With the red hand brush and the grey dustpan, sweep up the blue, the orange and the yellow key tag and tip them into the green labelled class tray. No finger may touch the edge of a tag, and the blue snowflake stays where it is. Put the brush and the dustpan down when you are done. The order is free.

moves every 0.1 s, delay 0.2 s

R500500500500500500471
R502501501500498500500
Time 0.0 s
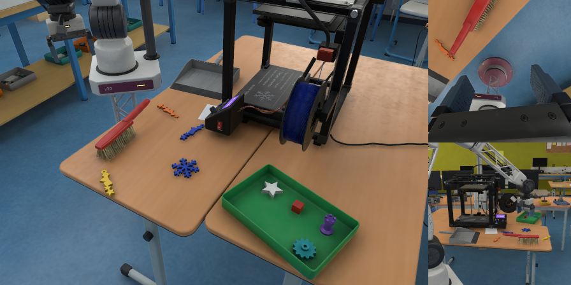C539 R397608488506600493410502456094e380474622

R505502502500496501500
R510505503499492502500
R516508505498487502500
R523513508498480503500
R529516510497474504500
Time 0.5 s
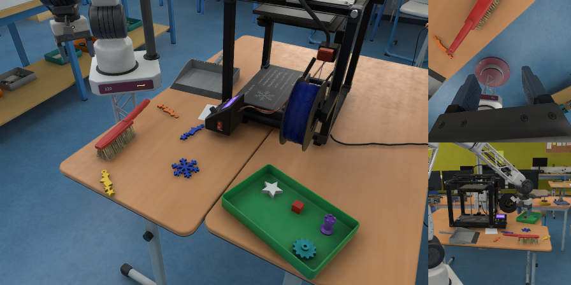C539 R401610489505600493416500445065e381474622

R534519511496469505500
R536521512496465506500
R535523512496462507500
R533523510497461508500
R530522508497461508500
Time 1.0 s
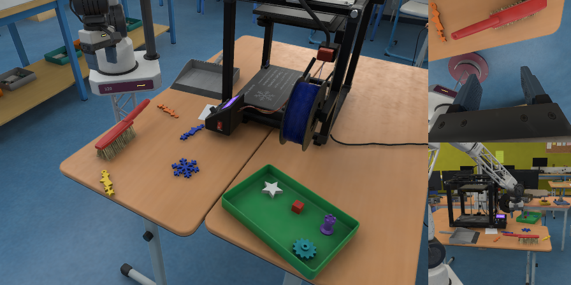C539 R418621495500599487460488409065e385475620

R527522507498462509500
R523522505498462509500
R519522504498462510500
R516521502499462510500
R513521501500462510500
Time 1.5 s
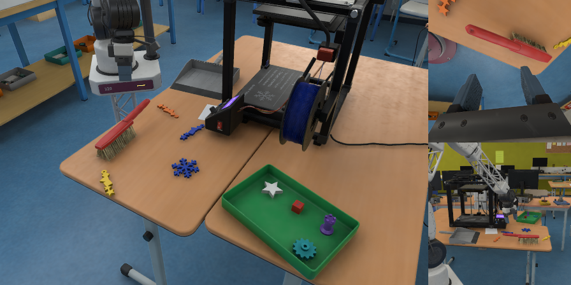C539 R431632498494598481532484406065e391478615

R509520500500464510500
R505518498500466510500
R503515498500471509500
R502513498500477508500
R501509498500484506500
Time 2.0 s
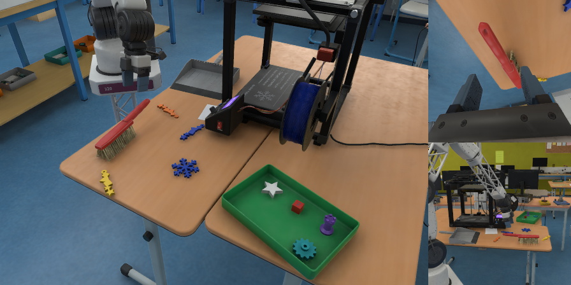C539 R436642498490596476583495444065e396481608

R500506499500490504500
R500502499499495502500
hold
hold
R500501500
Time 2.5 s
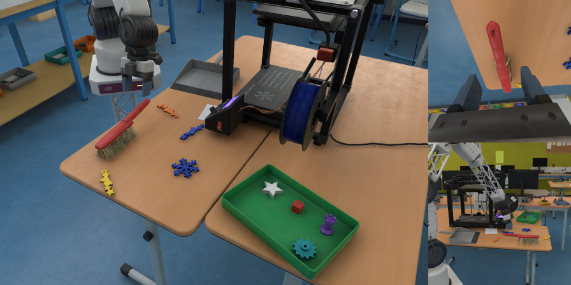C539 R436645497488596473591500460065e398482606

R499506499
R499513497
R498524494
R497532493
R496534493
R497528493
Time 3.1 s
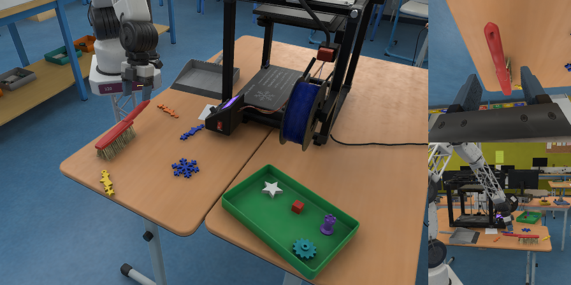C539 R435652495488596473591500459065e400485598

R498522494
R498515496
R499508498500501499500
R500503499
R500500499500500500500
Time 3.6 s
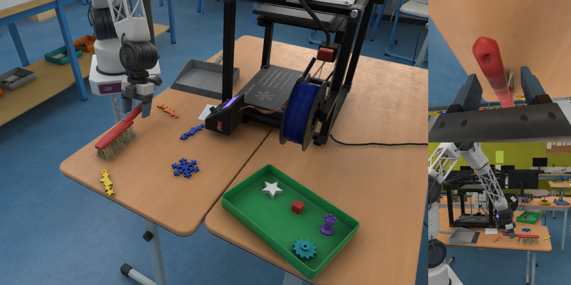C539 R434665492488596473591500459065e403490590

R500500500500500500460
R500500500500500500460
R500500500500500500460
hold
R500500500500500500460
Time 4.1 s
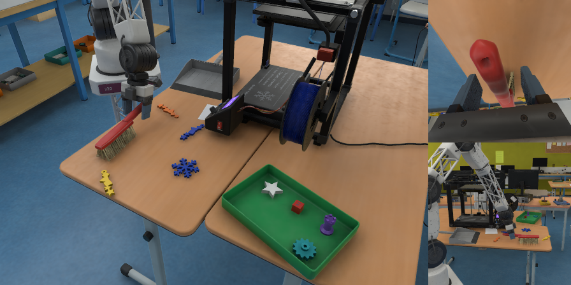C539 R434665492488596473591500459057e403490590

R500500500500500500460
R500500500500500500472
hold
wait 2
R500494500
R500487501
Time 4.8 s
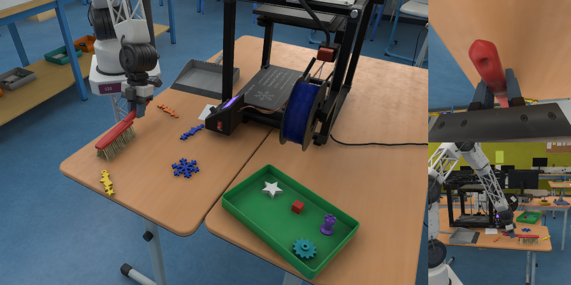C539 R434665492488596473591500459022e403490590

R499478503500498500500
R499474508499495501500
R498477516499490501500
R497486526499485501500e490485526
R495491534499479500500
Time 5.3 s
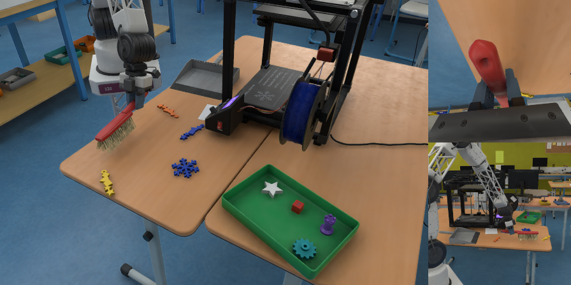C539 R434655496490596473594500466022e399485599

R493493539499475500500
R493496538500474500500
R493498535500474500500e490486519
R493501530500476500500
R494502524499479500500
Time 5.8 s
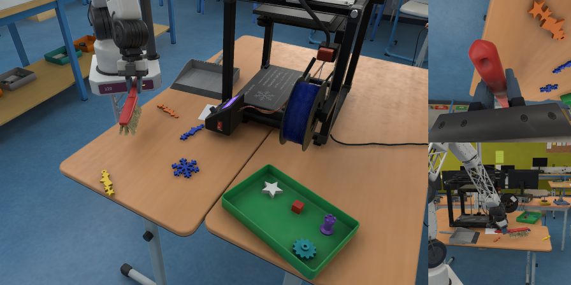C539 R431652515503596471600500510022e393477612

R495504520499482500500
R496504518499482500500
R496506517500482500500e494503510
R497507516500482500500e492509515
R498508515499482500500e492510516
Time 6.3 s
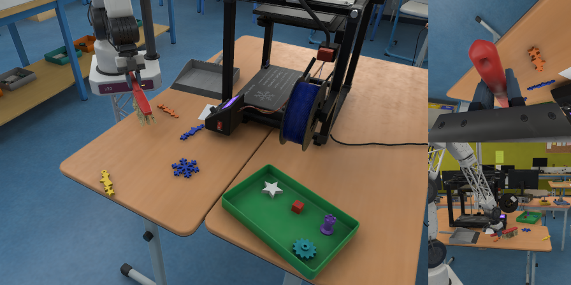C539 R428655526513596474590500544022e390475616

R498507513499483500500
R499505511499485499500
R500503508499489499500
R500502504499493500500
R500501502500497500500
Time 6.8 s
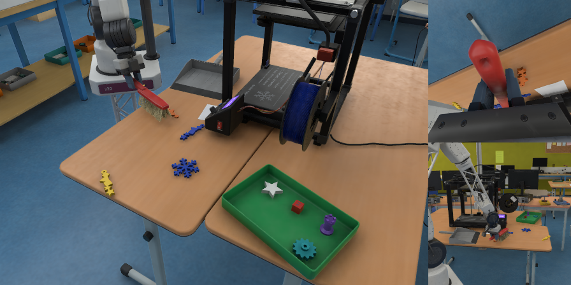C539 R427658532520596478574500568022e387479623

hold
R500498500499500499500
hold
hold
R501506500
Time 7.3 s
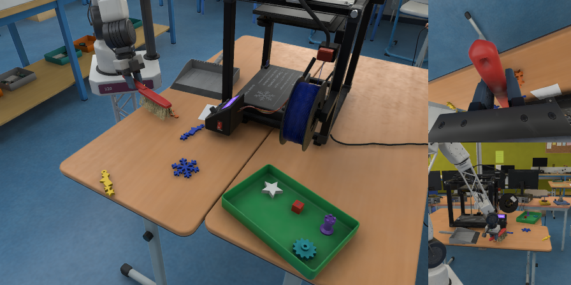C539 R427659533520596479572500570022e387480623

R501512500
R502513503500499499500
R505510507499497499500
R510505514499494499500
R515500518499491499500
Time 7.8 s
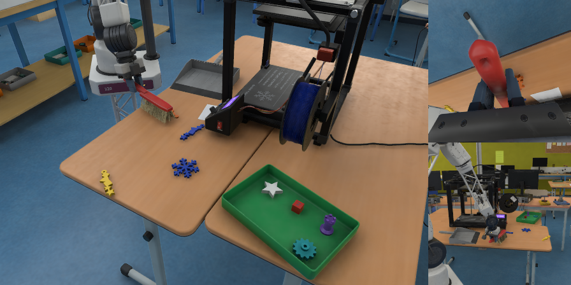C539 R428664534521596480570500571022e388483620

R517498520500489499500
R518499523500487500500
R526499533500484500500
R535499545499483499500
R534497551499488499500
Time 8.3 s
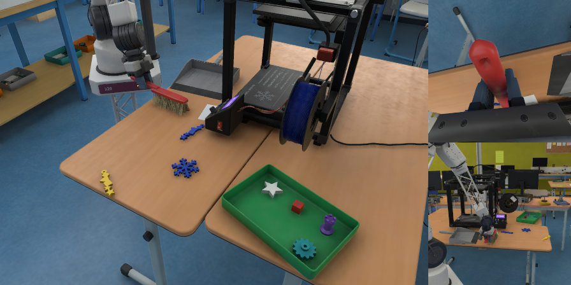C539 R438664546524596485553500585022e388484628

R529494551500494499500e496492521
R523494546501497499500
R514496529
hold
R500499501500500499500
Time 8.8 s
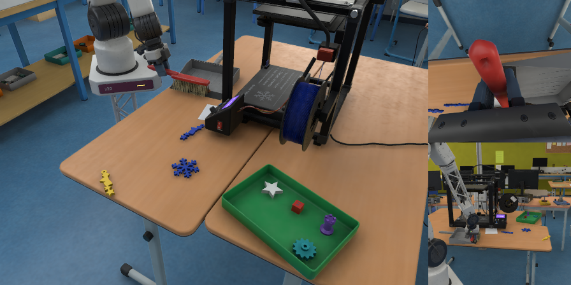C539 R452663569526596487542501591022e387480636

R500499500
hold
hold
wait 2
R503499505
R505499511
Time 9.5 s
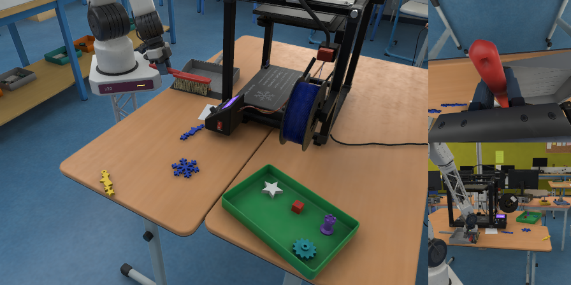C539 R452663569526596488542500591022e387481637

R507498516
R507496515
R503490505
R497484493500499499500
R493480480500497499500
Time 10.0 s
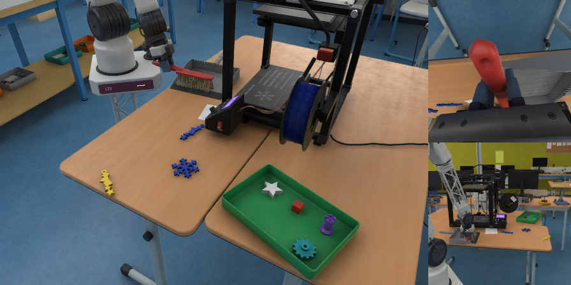C539 R454661575526596488542500591022e387478639

R490482469500495499500
R487488458500491499500
R485494451499487499500
R485497444499485499500e511508473
R485497440499485499500e513507464
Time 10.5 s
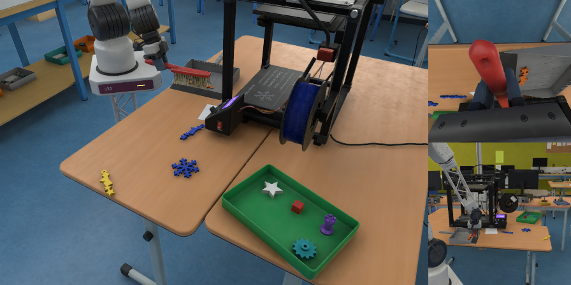C539 R449654558528596492528499596022e384480639

R485498438499484500500e512508460
R486498437499483500500e510510458
R488498436499483499500e510511455
R490499436499484499500e510512452
R494499436499484500500e510513450
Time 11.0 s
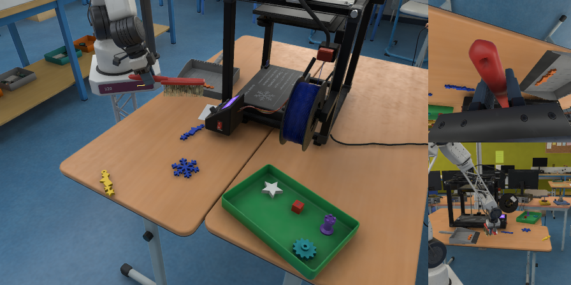C539 R441653525529596501498500600022e390485617

R497500436500483500500e510515449
R500501436500483499500
R501502435499483499500
R505503436499483499500
R508504436500483499500
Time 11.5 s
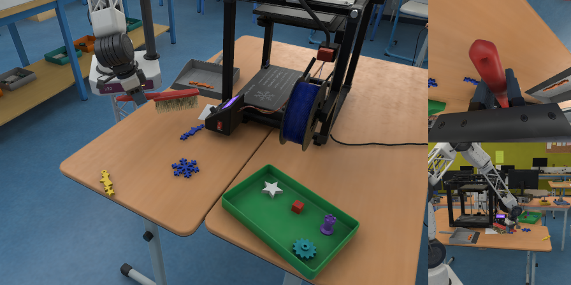C539 R439654491528596510467500594022e395493590

R510504437500484499500
R512505437500484499500
R514505439500483499500
R517505442500483500500
R523506452499486500500
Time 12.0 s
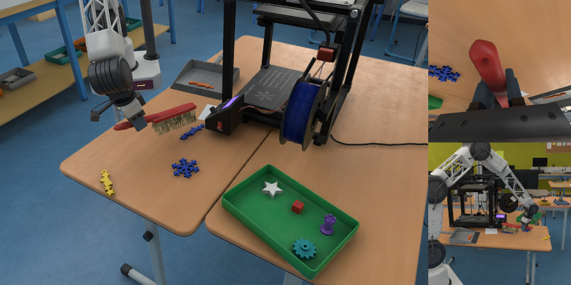C539 R445656458523596518439500579022e401506563

R528508465499488499500
R526506479500492499500
R519505489501495499500
R511502496
hold
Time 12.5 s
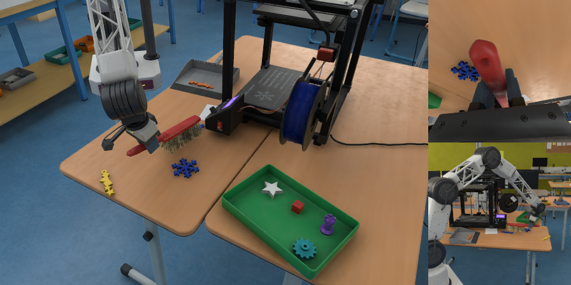C539 R456660441519596522425500566022e409516549

hold
hold
R501504502
R501508504
R499510508
R495508511
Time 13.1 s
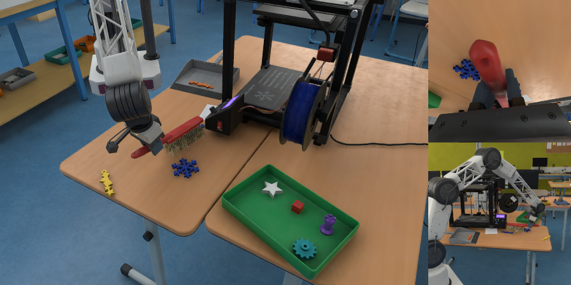C539 R458661442519596522425501566022e410517548

R488505515501501500500
R482502517501502500500
R479500519
R480499519501502499500
R484499515
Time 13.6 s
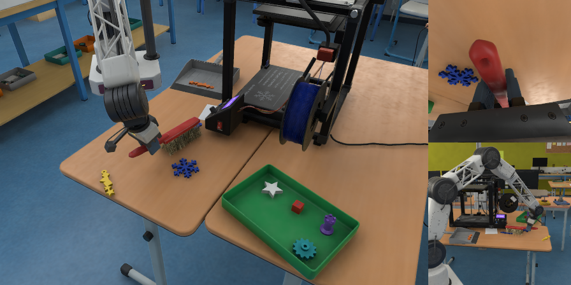C539 R452664449519596521426500567022e407514552

R489499511
R494499505
hold
hold
hold
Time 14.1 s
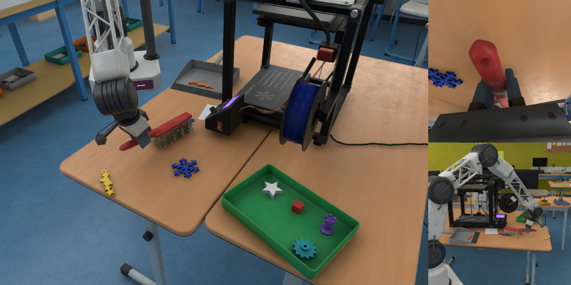C539 R446664454520596521427500568022e404512556

R506498503
R512497507501501500500
R518497514501502500500
R520498520501504499500
R514499523500506499500
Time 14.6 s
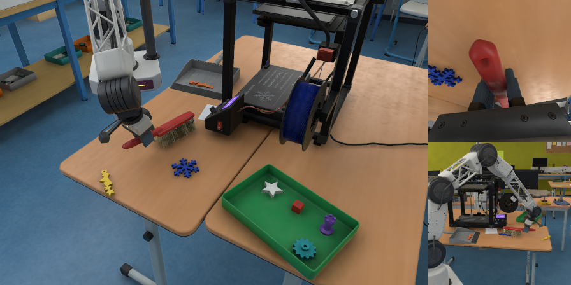C539 R450664457520596521428500569022e406511557

R503500522500508499500
R490500524501511499500
R480499527501515500500
R475499530501517500500
R474499531501517499500
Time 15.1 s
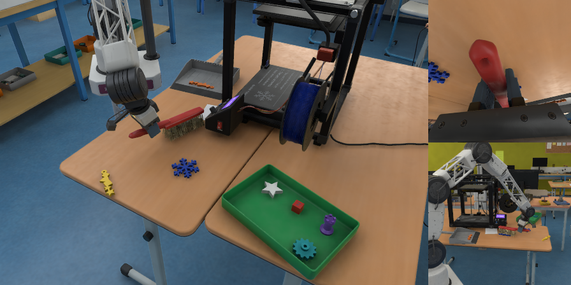C539 R450664470524596517442500581022e404505567

R476499533501516499500
R478499535501516500500
R482499536501515500500
R485499537500514499500
R489499539500513499500
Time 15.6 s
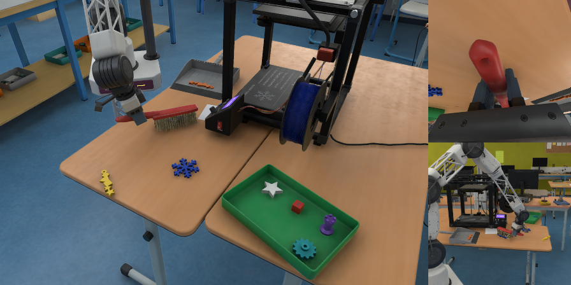C539 R438664488528596509469500595022e396498582

R493499541501513499500
R497499541501513500500
R499499541500513500500
R501499541500512499500
R503500541501512499500
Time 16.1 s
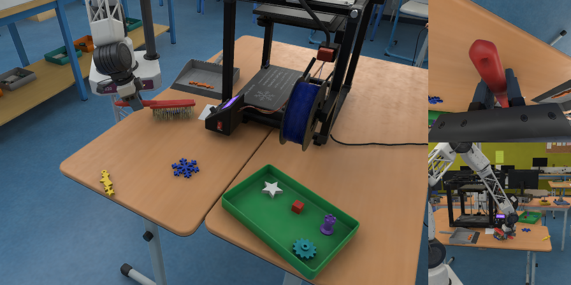C539 R434664509529596502493500600022e393492599

R505500541501512499500
R507499542500513499500
R511499550500514499500e497488535
R515500560500516499500
R517500565501517499500
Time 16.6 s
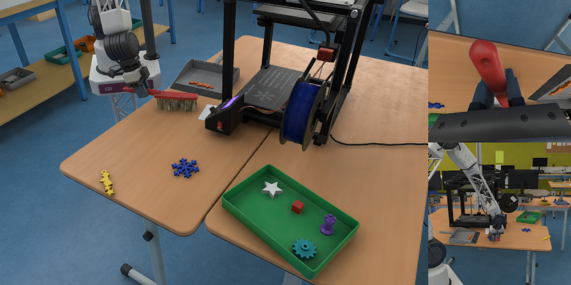C539 R438664532529596495518500598022e391487616

R518499563501515499500
R520497557501509499500
R521496552500505499500
R520494547500503499500
R513496531
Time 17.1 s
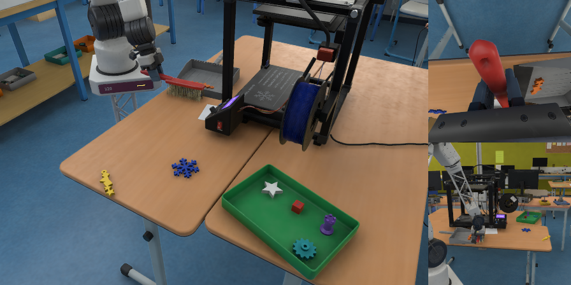C539 R447664563527596489540500592022e388480633

hold
R502499501
R501498499
R501498500
R503498505
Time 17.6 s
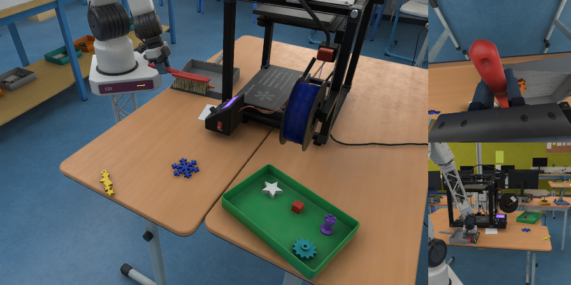C539 R451663571527596489541499591022e388479636

R505499510499501499500
R506498513
R506496513e495499508
R503489504e488499514
R497482492e482500518
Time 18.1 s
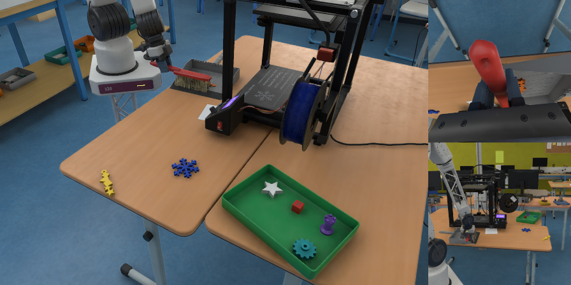C539 R453662576527596488542500591022e387478637

R491480478e483501516
R486483469e489502508
R481489459e497504498
R478493451e503505489
R476496446499501500500e506506481
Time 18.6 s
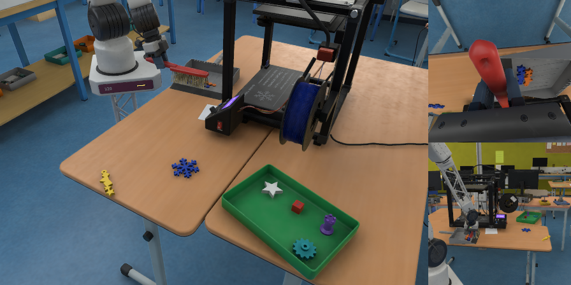C539 R448654564527596489541499591022e382478642

R475497444e507506477
R475497443e506506473
R474497442e506506470
R474498442499501499500e505507467
R474498442e503507465
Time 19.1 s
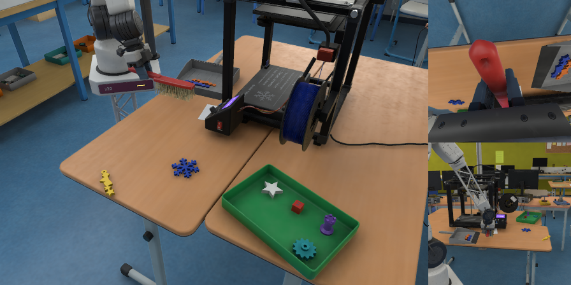C539 R434653535527596488542499591022e385480629

R475498442499501500500e502508463
R475499442e501509462
R475500442499501500500
R474501442
R474501442499501499500
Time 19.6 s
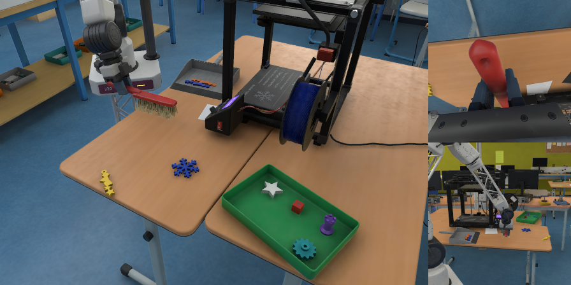C539 R421652505526596488543500590022e386484609

R475502442
R475503442
R475504442
R474504442499501500500
R475505442
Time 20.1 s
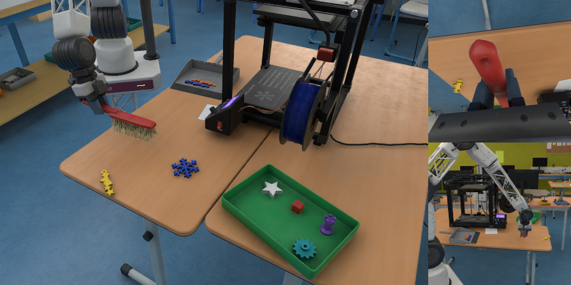C539 R407653475527596488544499590022e384491587

R475506442499501499500
R475506442
R475505442
R475505443499501500500
R477506448
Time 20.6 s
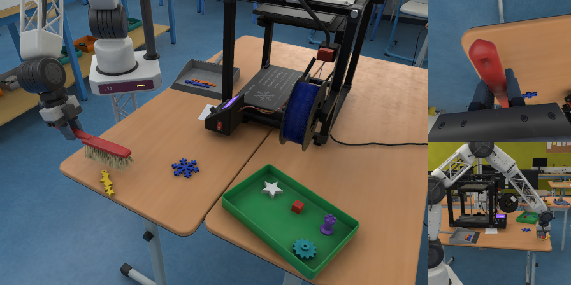C539 R394656445526596487545500589022e379501565

R480505455
R486503467
R492502479
R496500490
R499500496
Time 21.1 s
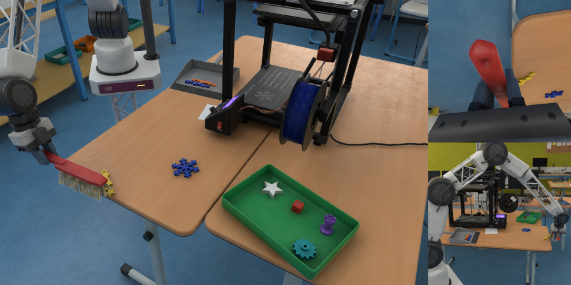C539 R384659425526596487546500589022e375510551

R500499499500500499500
hold
hold
R503506499
R505511499
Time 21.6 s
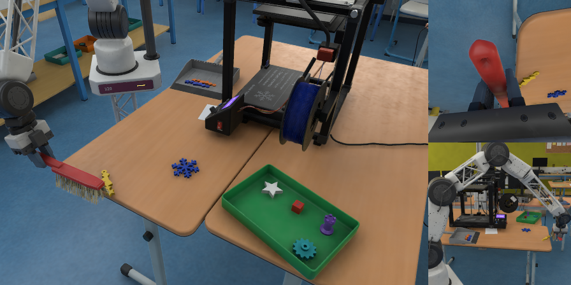C539 R384659423526596487546500589022e375510550

R507513503
R509510509
R513506520
R516502530
R518499535499499499500
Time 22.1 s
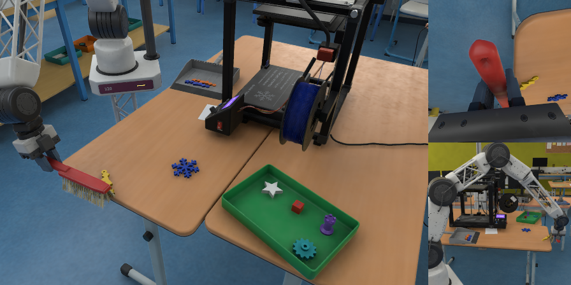C539 R388664427526596487546500589022e377511550

R518499537
R518499537
R518499538
R518499538
R518499538500499499500
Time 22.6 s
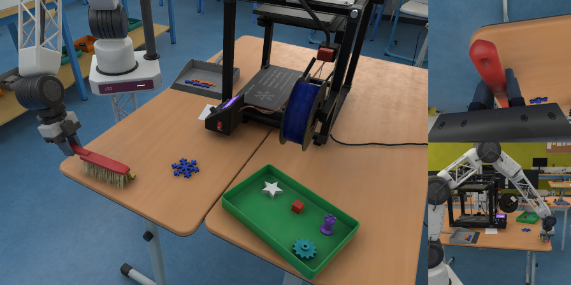C539 R398664447526596486545500589022e381504562

R518500537
R518499537
R517499538
R518499538
R518499537
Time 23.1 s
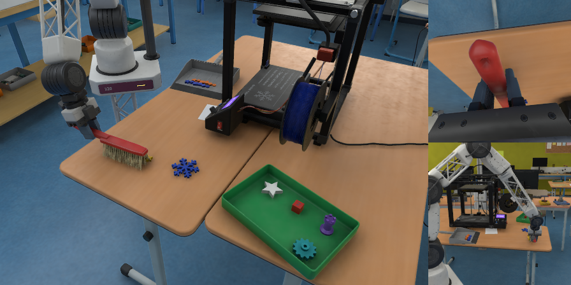C539 R407664466526596487545500589022e385498575

R517499537500499499500
R517499538
R517499538e506489522
R518499537e506489521
R518500538e505492523
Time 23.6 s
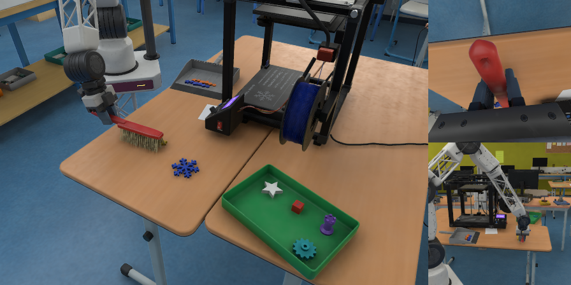C539 R416664486526596487544500590022e388493588

R518499537e504493526
R517499537500499499500e504494526
R517499538e503494526
R517499538e503494526
R517499538e502494526
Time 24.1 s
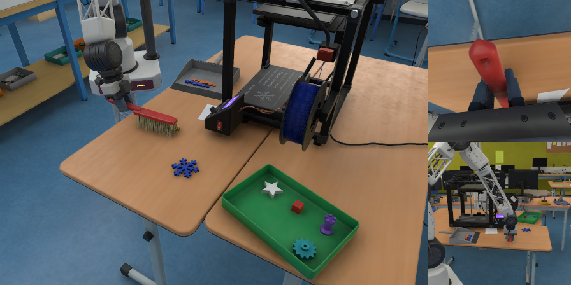C539 R426664506526596487543500590022e390489600

R517499538e502495525
R517498538500499499500e501495525
R518498538e500495525
R518498537e500496525
R518499539e499496525
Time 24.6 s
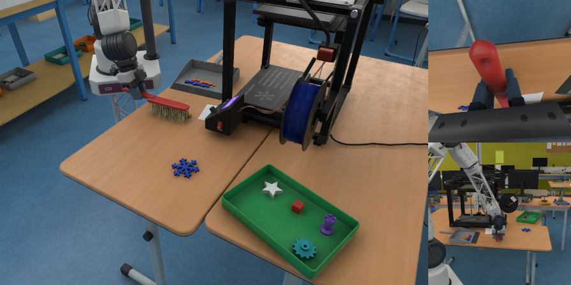C539 R435664526527596487543500591022e391485613

R522499547500499499500e499495528
R526500556e499495530
R527499558500499499500e498494530
R525497555e497493527
R524495552e496492524
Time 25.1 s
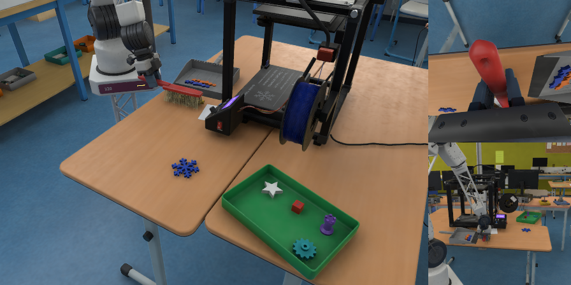C539 R447664552527596487542500591022e391482626

R521494545e496493520
R512496526e497497512
Re497501506
Re497503503
Re498502503
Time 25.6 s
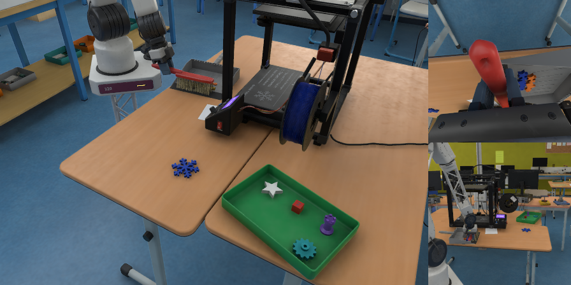C539 R455663570527596488541500591022e391478633

Re498502503
Re498502503
R501499502
R503499507
R505498511
R506497513
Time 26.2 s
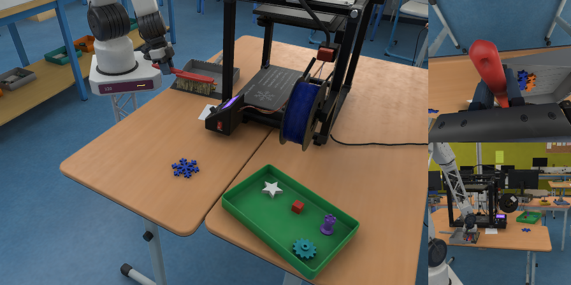C539 R455663571527596488541500591022e391478633

R505494509e496496507
R500486499e489496511
R495480487e481499517
R489482475e481504515
R484490466e490507505
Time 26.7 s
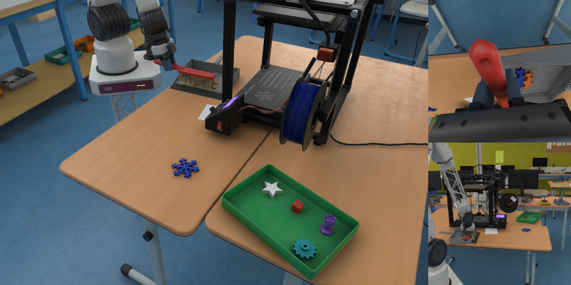C539 R456658572527596488541500591022e388476637

R479497459e498508494
R477502456e503509486
R478505457499500500500e505509481
R481508463e506509479
R487512474e506510481
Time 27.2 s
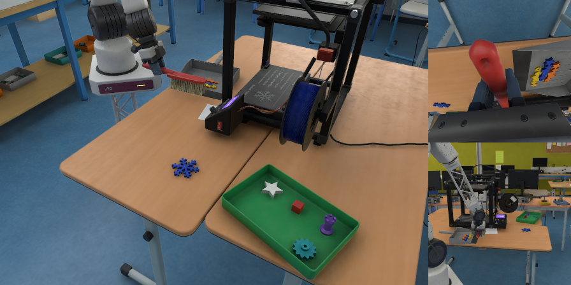C539 R446657552527596489541499591022e387480633

R493516485e506511483
R497517494e506510487
R499513497499500500540e504508491
R500507500500500500540e501505497
R500501500500500500540
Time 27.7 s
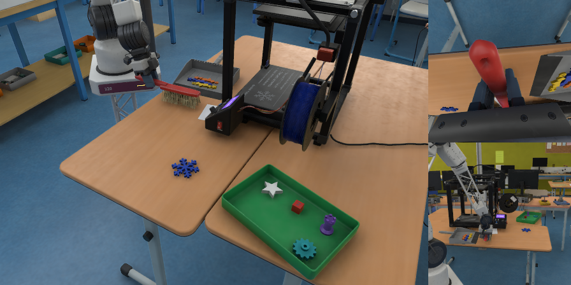C539 R442664544526596488541500591022e390484624

R500500500500500500540
hold
hold
hold
hold
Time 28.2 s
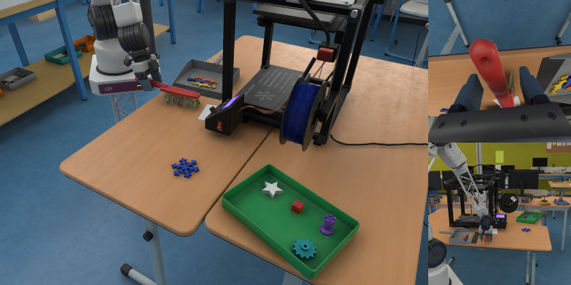C539 R442665544526596488541500591062e390485624

hold
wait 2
Re497504505
Re495507509
Re495507511
Re495507510
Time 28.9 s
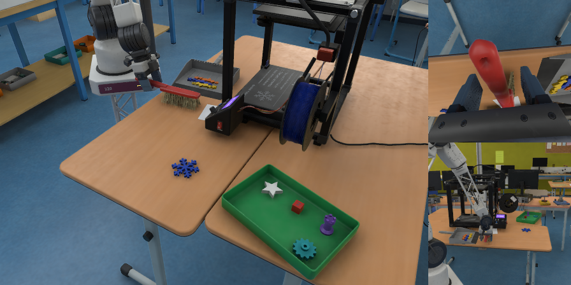C539 R442665544526596488541500591065e389486626

Re495508510
Re495508510
Re495508510
R500500500e494509511
Re494509511
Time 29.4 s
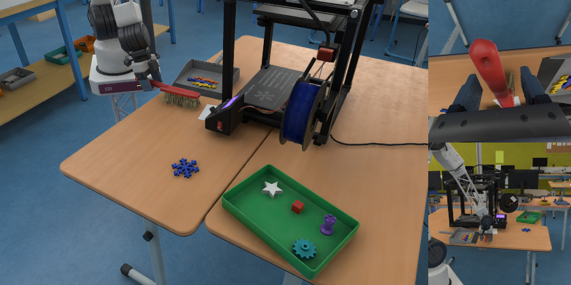C539 R442665544526596488541500591065e386490631

Re494509511
Re494509511
Re494509511
Re494509511
R499496501
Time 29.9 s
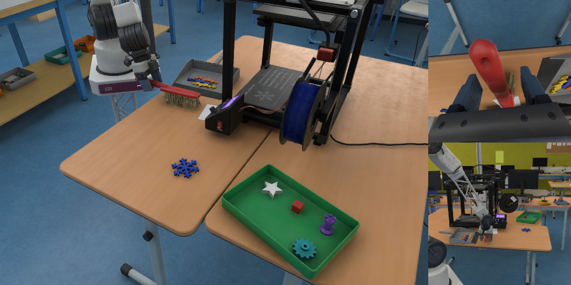C539 R442665544526596488541500591065e383495637

R497489502
R495478503
R494470505500501500500
R498469509500505500500
R506475514501508501500
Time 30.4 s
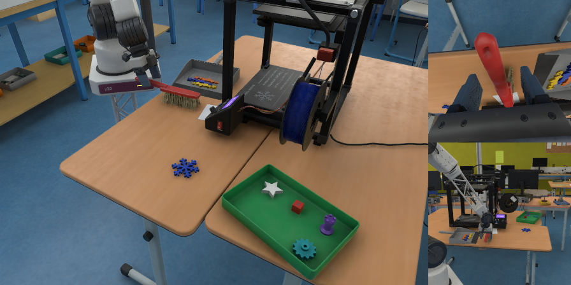C539 R440657545526596488542500591065e379493646

R516484520502512502500
R525490525502516502500
R529494527501518502500
R529496527501519502500e496494501
R528496526501519501500
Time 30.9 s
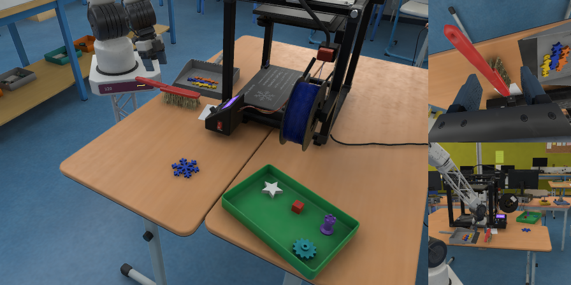C539 R449648556520597484562500578065e375487652

R528496526501518501500
R529498527501518501500
R530498527500519501500
R531499529500521501500
R533500530500522500500
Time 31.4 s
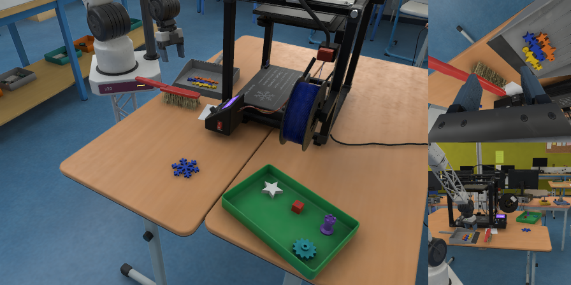C539 R464646570511597479585502553065e374486651

R534501531499522500500
R535502533498522500500
R536503534498523500500
R538505535498525499500
R541507537497526499500
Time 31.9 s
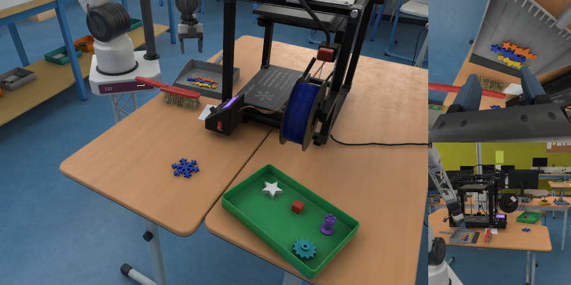C539 R482647587501596473599504516065e380490647

R541509538496526499500
R538510536496525499500e535514496
R533509531496521499500e525521499
R527508525497517499500e514527502
R520506518498513499500e506525502
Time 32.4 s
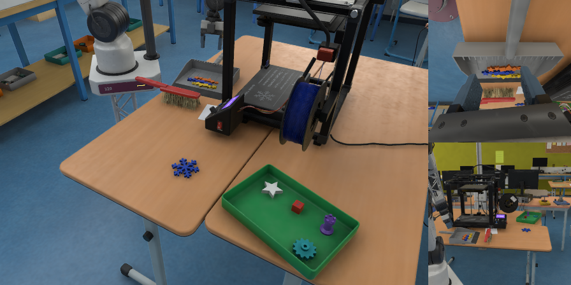C539 R502651605489594468596502472065e396496644

R513504511498508499500e503518502
R507503506499504500500e501510501
R502502503500502500500
hold
R500500500
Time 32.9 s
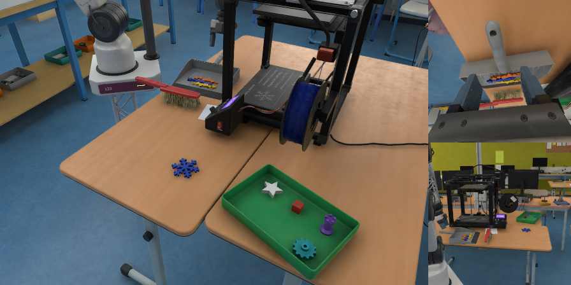C539 R508653611485593467591500459065e398505645

hold
R500503498
R498508496
R497516493
R496525490500499500500
R496529488
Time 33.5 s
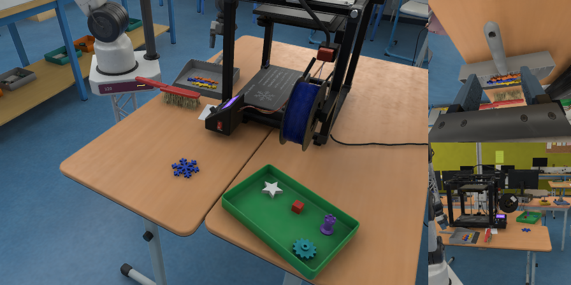C539 R508656610485593467591500459065e399505644

R496527489
R496523491
R497518494
R498511496
hold
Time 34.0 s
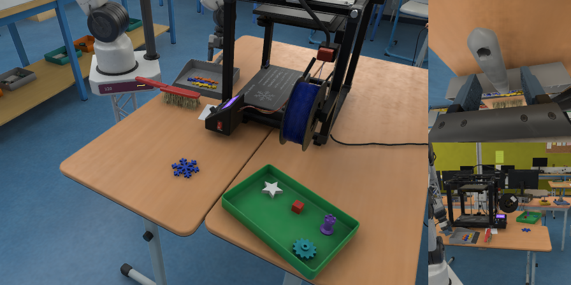C539 R506669604485593467591500459065e406510642

hold
R500500500500500500460
R500500500500500500460
R500500500500500500460
R500500500500500500460
R500500500500500500460
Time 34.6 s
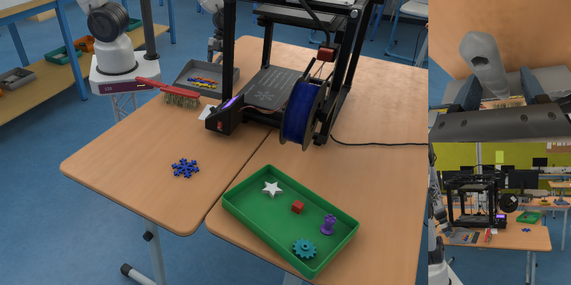C539 R505670604485593467591500459051e407510642

R500500500500500500471
hold
hold
hold
hold
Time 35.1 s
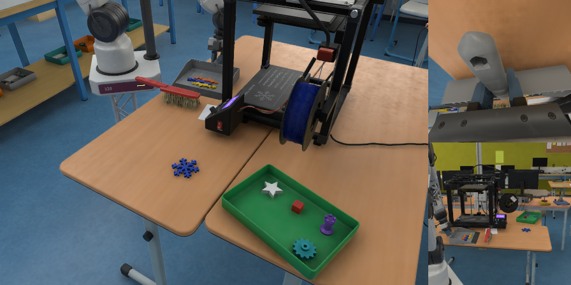C539 R505670604485593467591500459023e407510642

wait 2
R500496500500500500500
R500491501
R501481500498500501500
R501472500496500502500
R500463499496499502500
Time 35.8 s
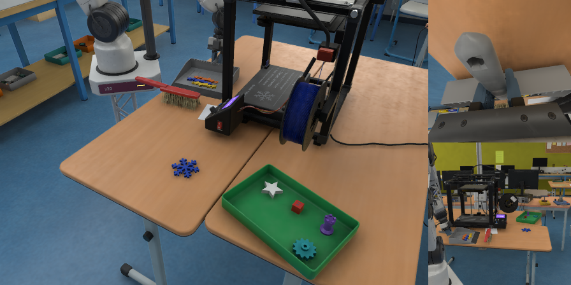C539 R505668604486594468591500460021e405509642

R497461496496499502500
R493465488496499501500
R487474480497499501500
R479482469498499501500
R473488460498499501500e477498502
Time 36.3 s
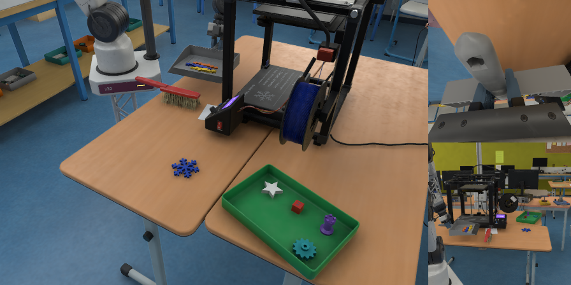C539 R503651601484591463592500461021e394503644

R469493455498498501500
R468495453498498501500
R467495452498498501500
R467495452499498501500
R467495453499497501500
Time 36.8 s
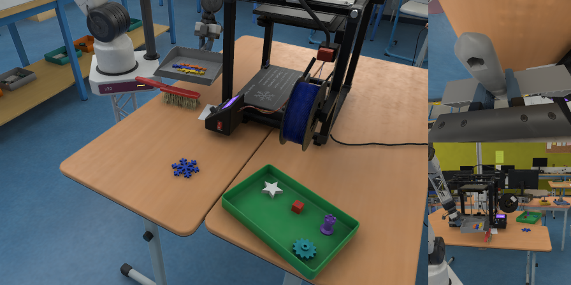C539 R489646579485591462593500464021e383501645

R466496453498495501500
R466496453498493501500
R465496453498492501500
R464496454498491500500
R464496454498489500500
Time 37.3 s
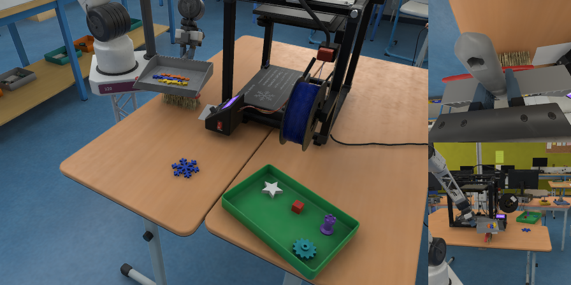C539 R471644554489591461597500474021e379499647

R465497454498487501500
R465499455499485501500
R465498454499484501500
R466498454498484500500
R469499456498484500500
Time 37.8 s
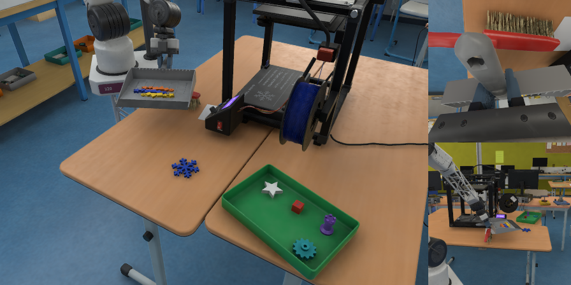C539 R452643530500591459600500498021e381495644

R472499458498485501500
R475499460498487501500e509491472
R478499463499488500500e507494473
R480499464499488500500
R481499464498488500500
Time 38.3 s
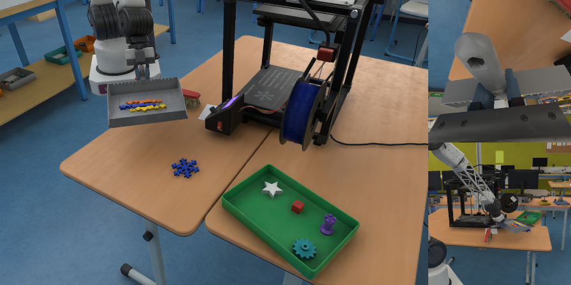C539 R438643509511591460597500526021e386488629

R482499464498488500500e500509480
R483499462498488500500e499514481
R484499456499486500500e499517476
R485500449499484500500
R487500445498482499500
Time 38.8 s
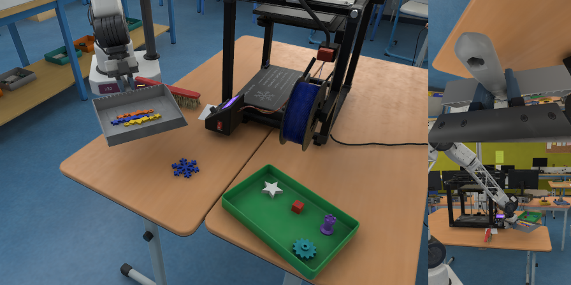C539 R428643489520591464588500548021e386493616

R490501444498482499500
R495501444498482500500
R500501443499483500500
R504501443499483499500
R509502444499482499500
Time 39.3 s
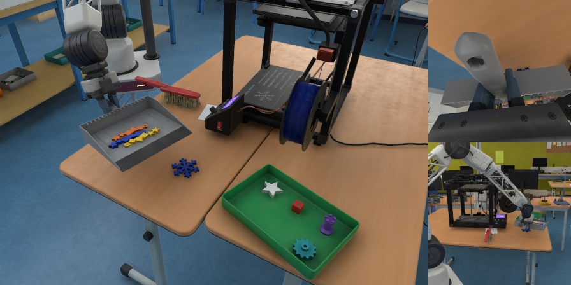C539 R423644460530592473567500575021e387503592

R514502445499482499500
R518502446499483499500
R522503448499484499500
R526503450499484499500
R530503453499484499500
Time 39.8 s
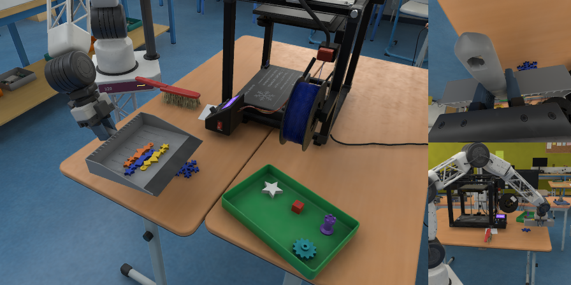C539 R430646431537592485538499592021e391516565

R532503455499484499500
R534503457499485499500
R534503458499486499500
R535503460499487499500
R536503462499487499500
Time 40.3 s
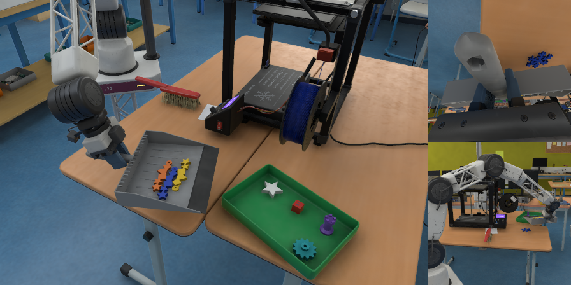C539 R446648407539592497509499600021e400531542

R534502464500488499500e518538469
R531502468500489499500
R525502475500491499500
R518501483499494499500
R509499491e505504490
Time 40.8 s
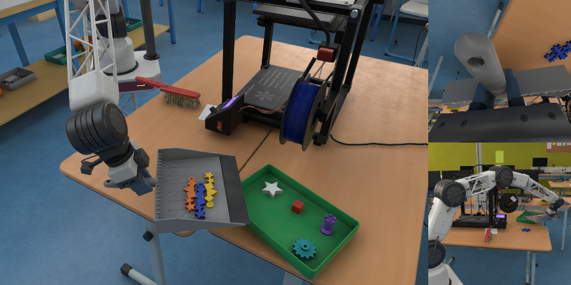C539 R463649388538592506486499599021e409548526

Re502498495
R500498499
R500500500
R500499500501500498500
hold
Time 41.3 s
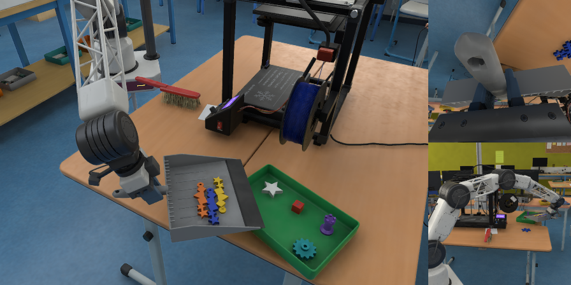C539 R467650385537593506483500599021e411549523

R500499500
R501497500500500500500
R502494500499500502500
R506488501498500507500
R510482502498500512500
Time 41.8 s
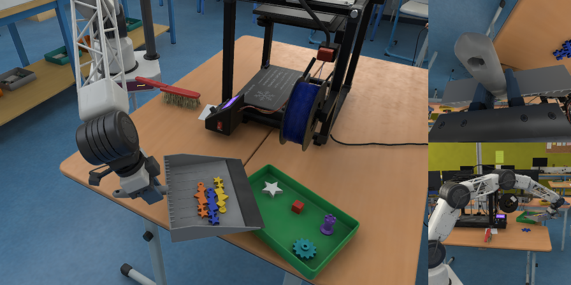C539 R467649385536593506483500599021e411549524

R513478503498500514500
R513478502497500514500
R513480503498500512500
R512481502498500510500
R510482502499500509500
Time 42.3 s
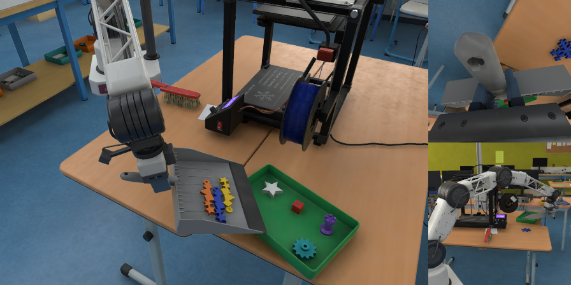C539 R473639386511599502483500599021e419545527

R510482502498499509500
R510482501498500509500
R512483502498500509500
R513482503499500509500
R514480503498500510500
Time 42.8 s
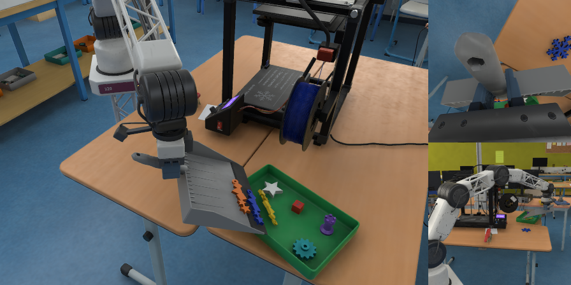C539 R478631387491600498483500598021e426543528

R517479503498500511500
R518479503498500512500
R517480502498500511500
R515484503498500508500
R510492502499500505500
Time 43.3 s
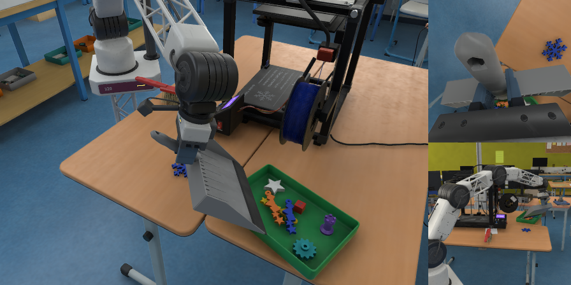C539 R486620388470595495483500598021e435544530

hold
hold
R500499500
hold
R500499500500500500500
hold
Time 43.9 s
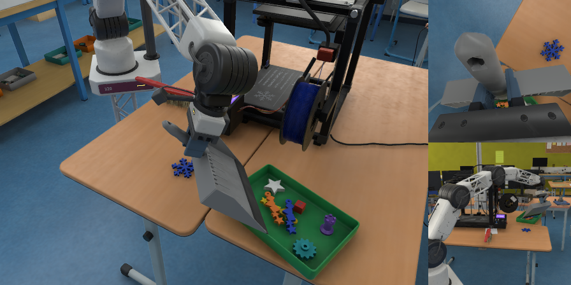C539 R489618389465594494482500598021e437544530

hold
R494500503501501497500
R487503506501502494500
R475506512501504490500
R466511518502505486500
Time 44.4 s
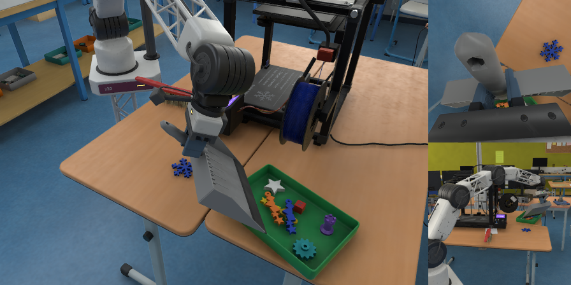C539 R486619390468595495484500599021e435542531

R458514523503506483500e464464520
R456516528502507483500e463463522
R455517530501509484500
R455518532501509485500
R456518533501509487500
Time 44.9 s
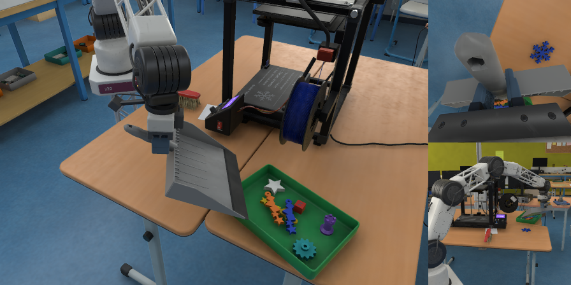C539 R466627402495600499496501600021e417526542

R456517533500509489500
R458517534500509490500
R459518536500509491500
R461518538499510491500
R463518540499510492500
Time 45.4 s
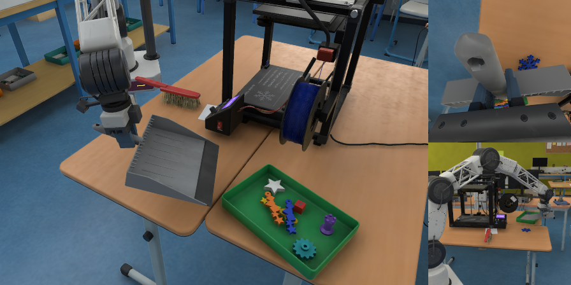C539 R443637420514599498513500599021e401515556

R467517543499510492500
R471517546499510493500
R475516549499511494500
R478516551499511495500
R482515552499511496500
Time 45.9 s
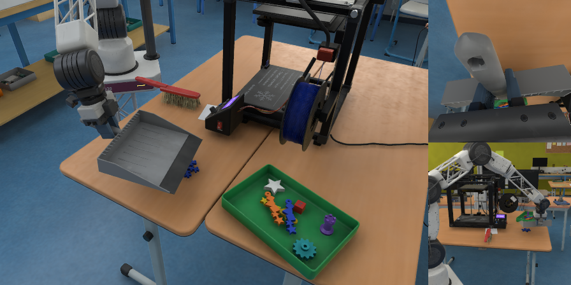C539 R426646443525596491532500595021e391508573

R486515554499510496500
R489515555499510496500
R490514555499511497500
R491514555499511497500
R493515554499510497500
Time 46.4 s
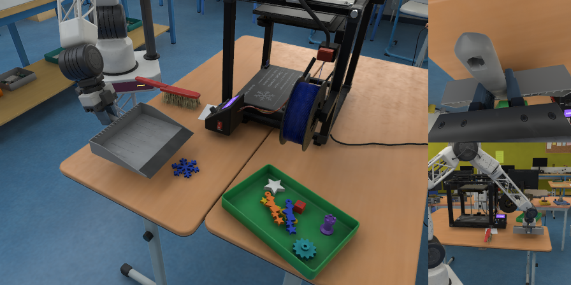C539 R419655472528595484551500586021e387502594

R495516547499509498500
R496517537499507498500
R498518524499504498500
R499519514499502499500
R500517506
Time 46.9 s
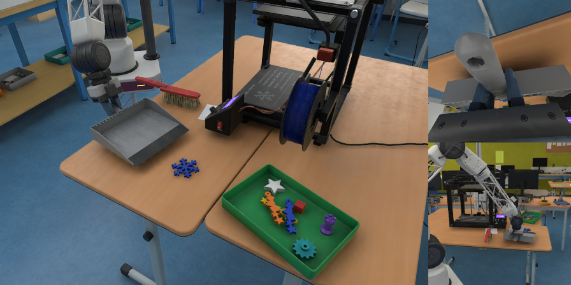C539 R416664494528594478563499577021e385501608

R500514502499500500540
R500508500499500500540
R500502500500500499540
R500500500500500500540
hold
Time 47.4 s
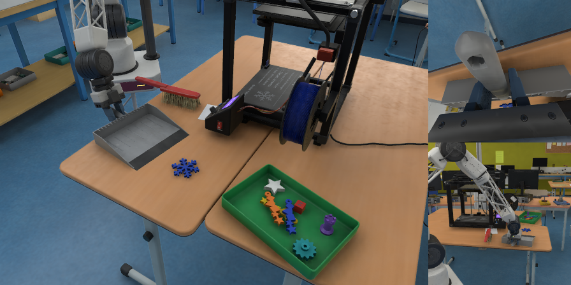C539 R416670495528593477564500577044e385503606

hold
hold
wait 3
R499496501
R498490502
R496479503
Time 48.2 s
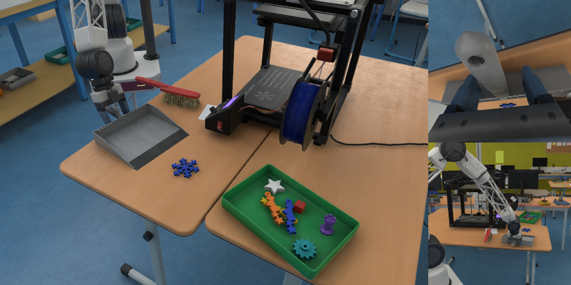C539 R416669495527593477564500577070e385503606

R494470505
R491462506
R490458507
R491460507
R493465506
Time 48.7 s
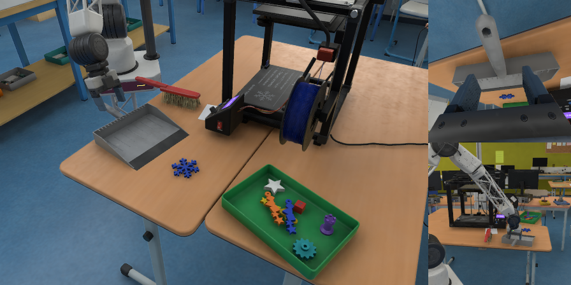C539 R412653498527593477564500577070e382495619

R495476505
R497485503
R499493501
hold
hold
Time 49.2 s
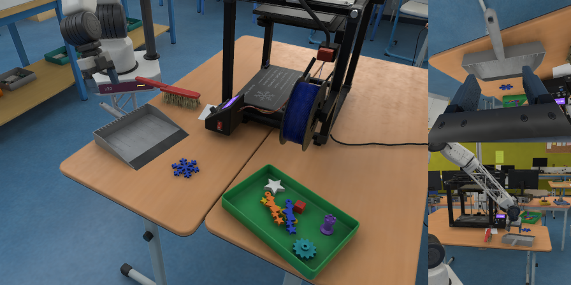C539 R410641500527593477564500577070e381491628

hold
hold
hold
hold
hold
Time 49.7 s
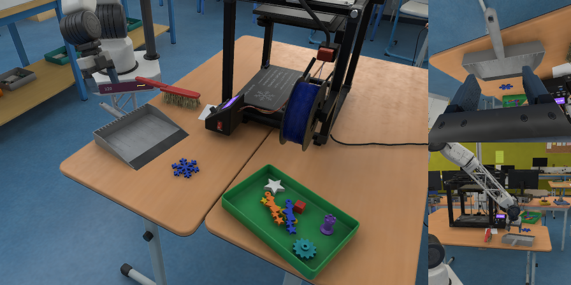C539 R410641500527593477564500577070e381491628

hold
hold
hold
hold
hold
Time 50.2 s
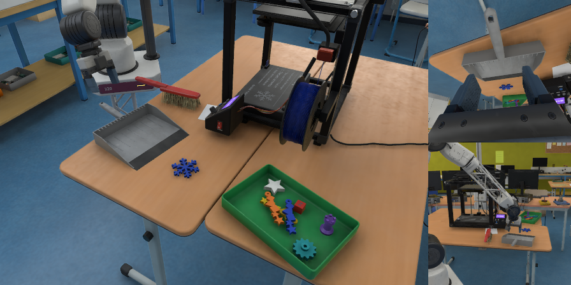C539 R410642500527593477564500577070e381491628

done
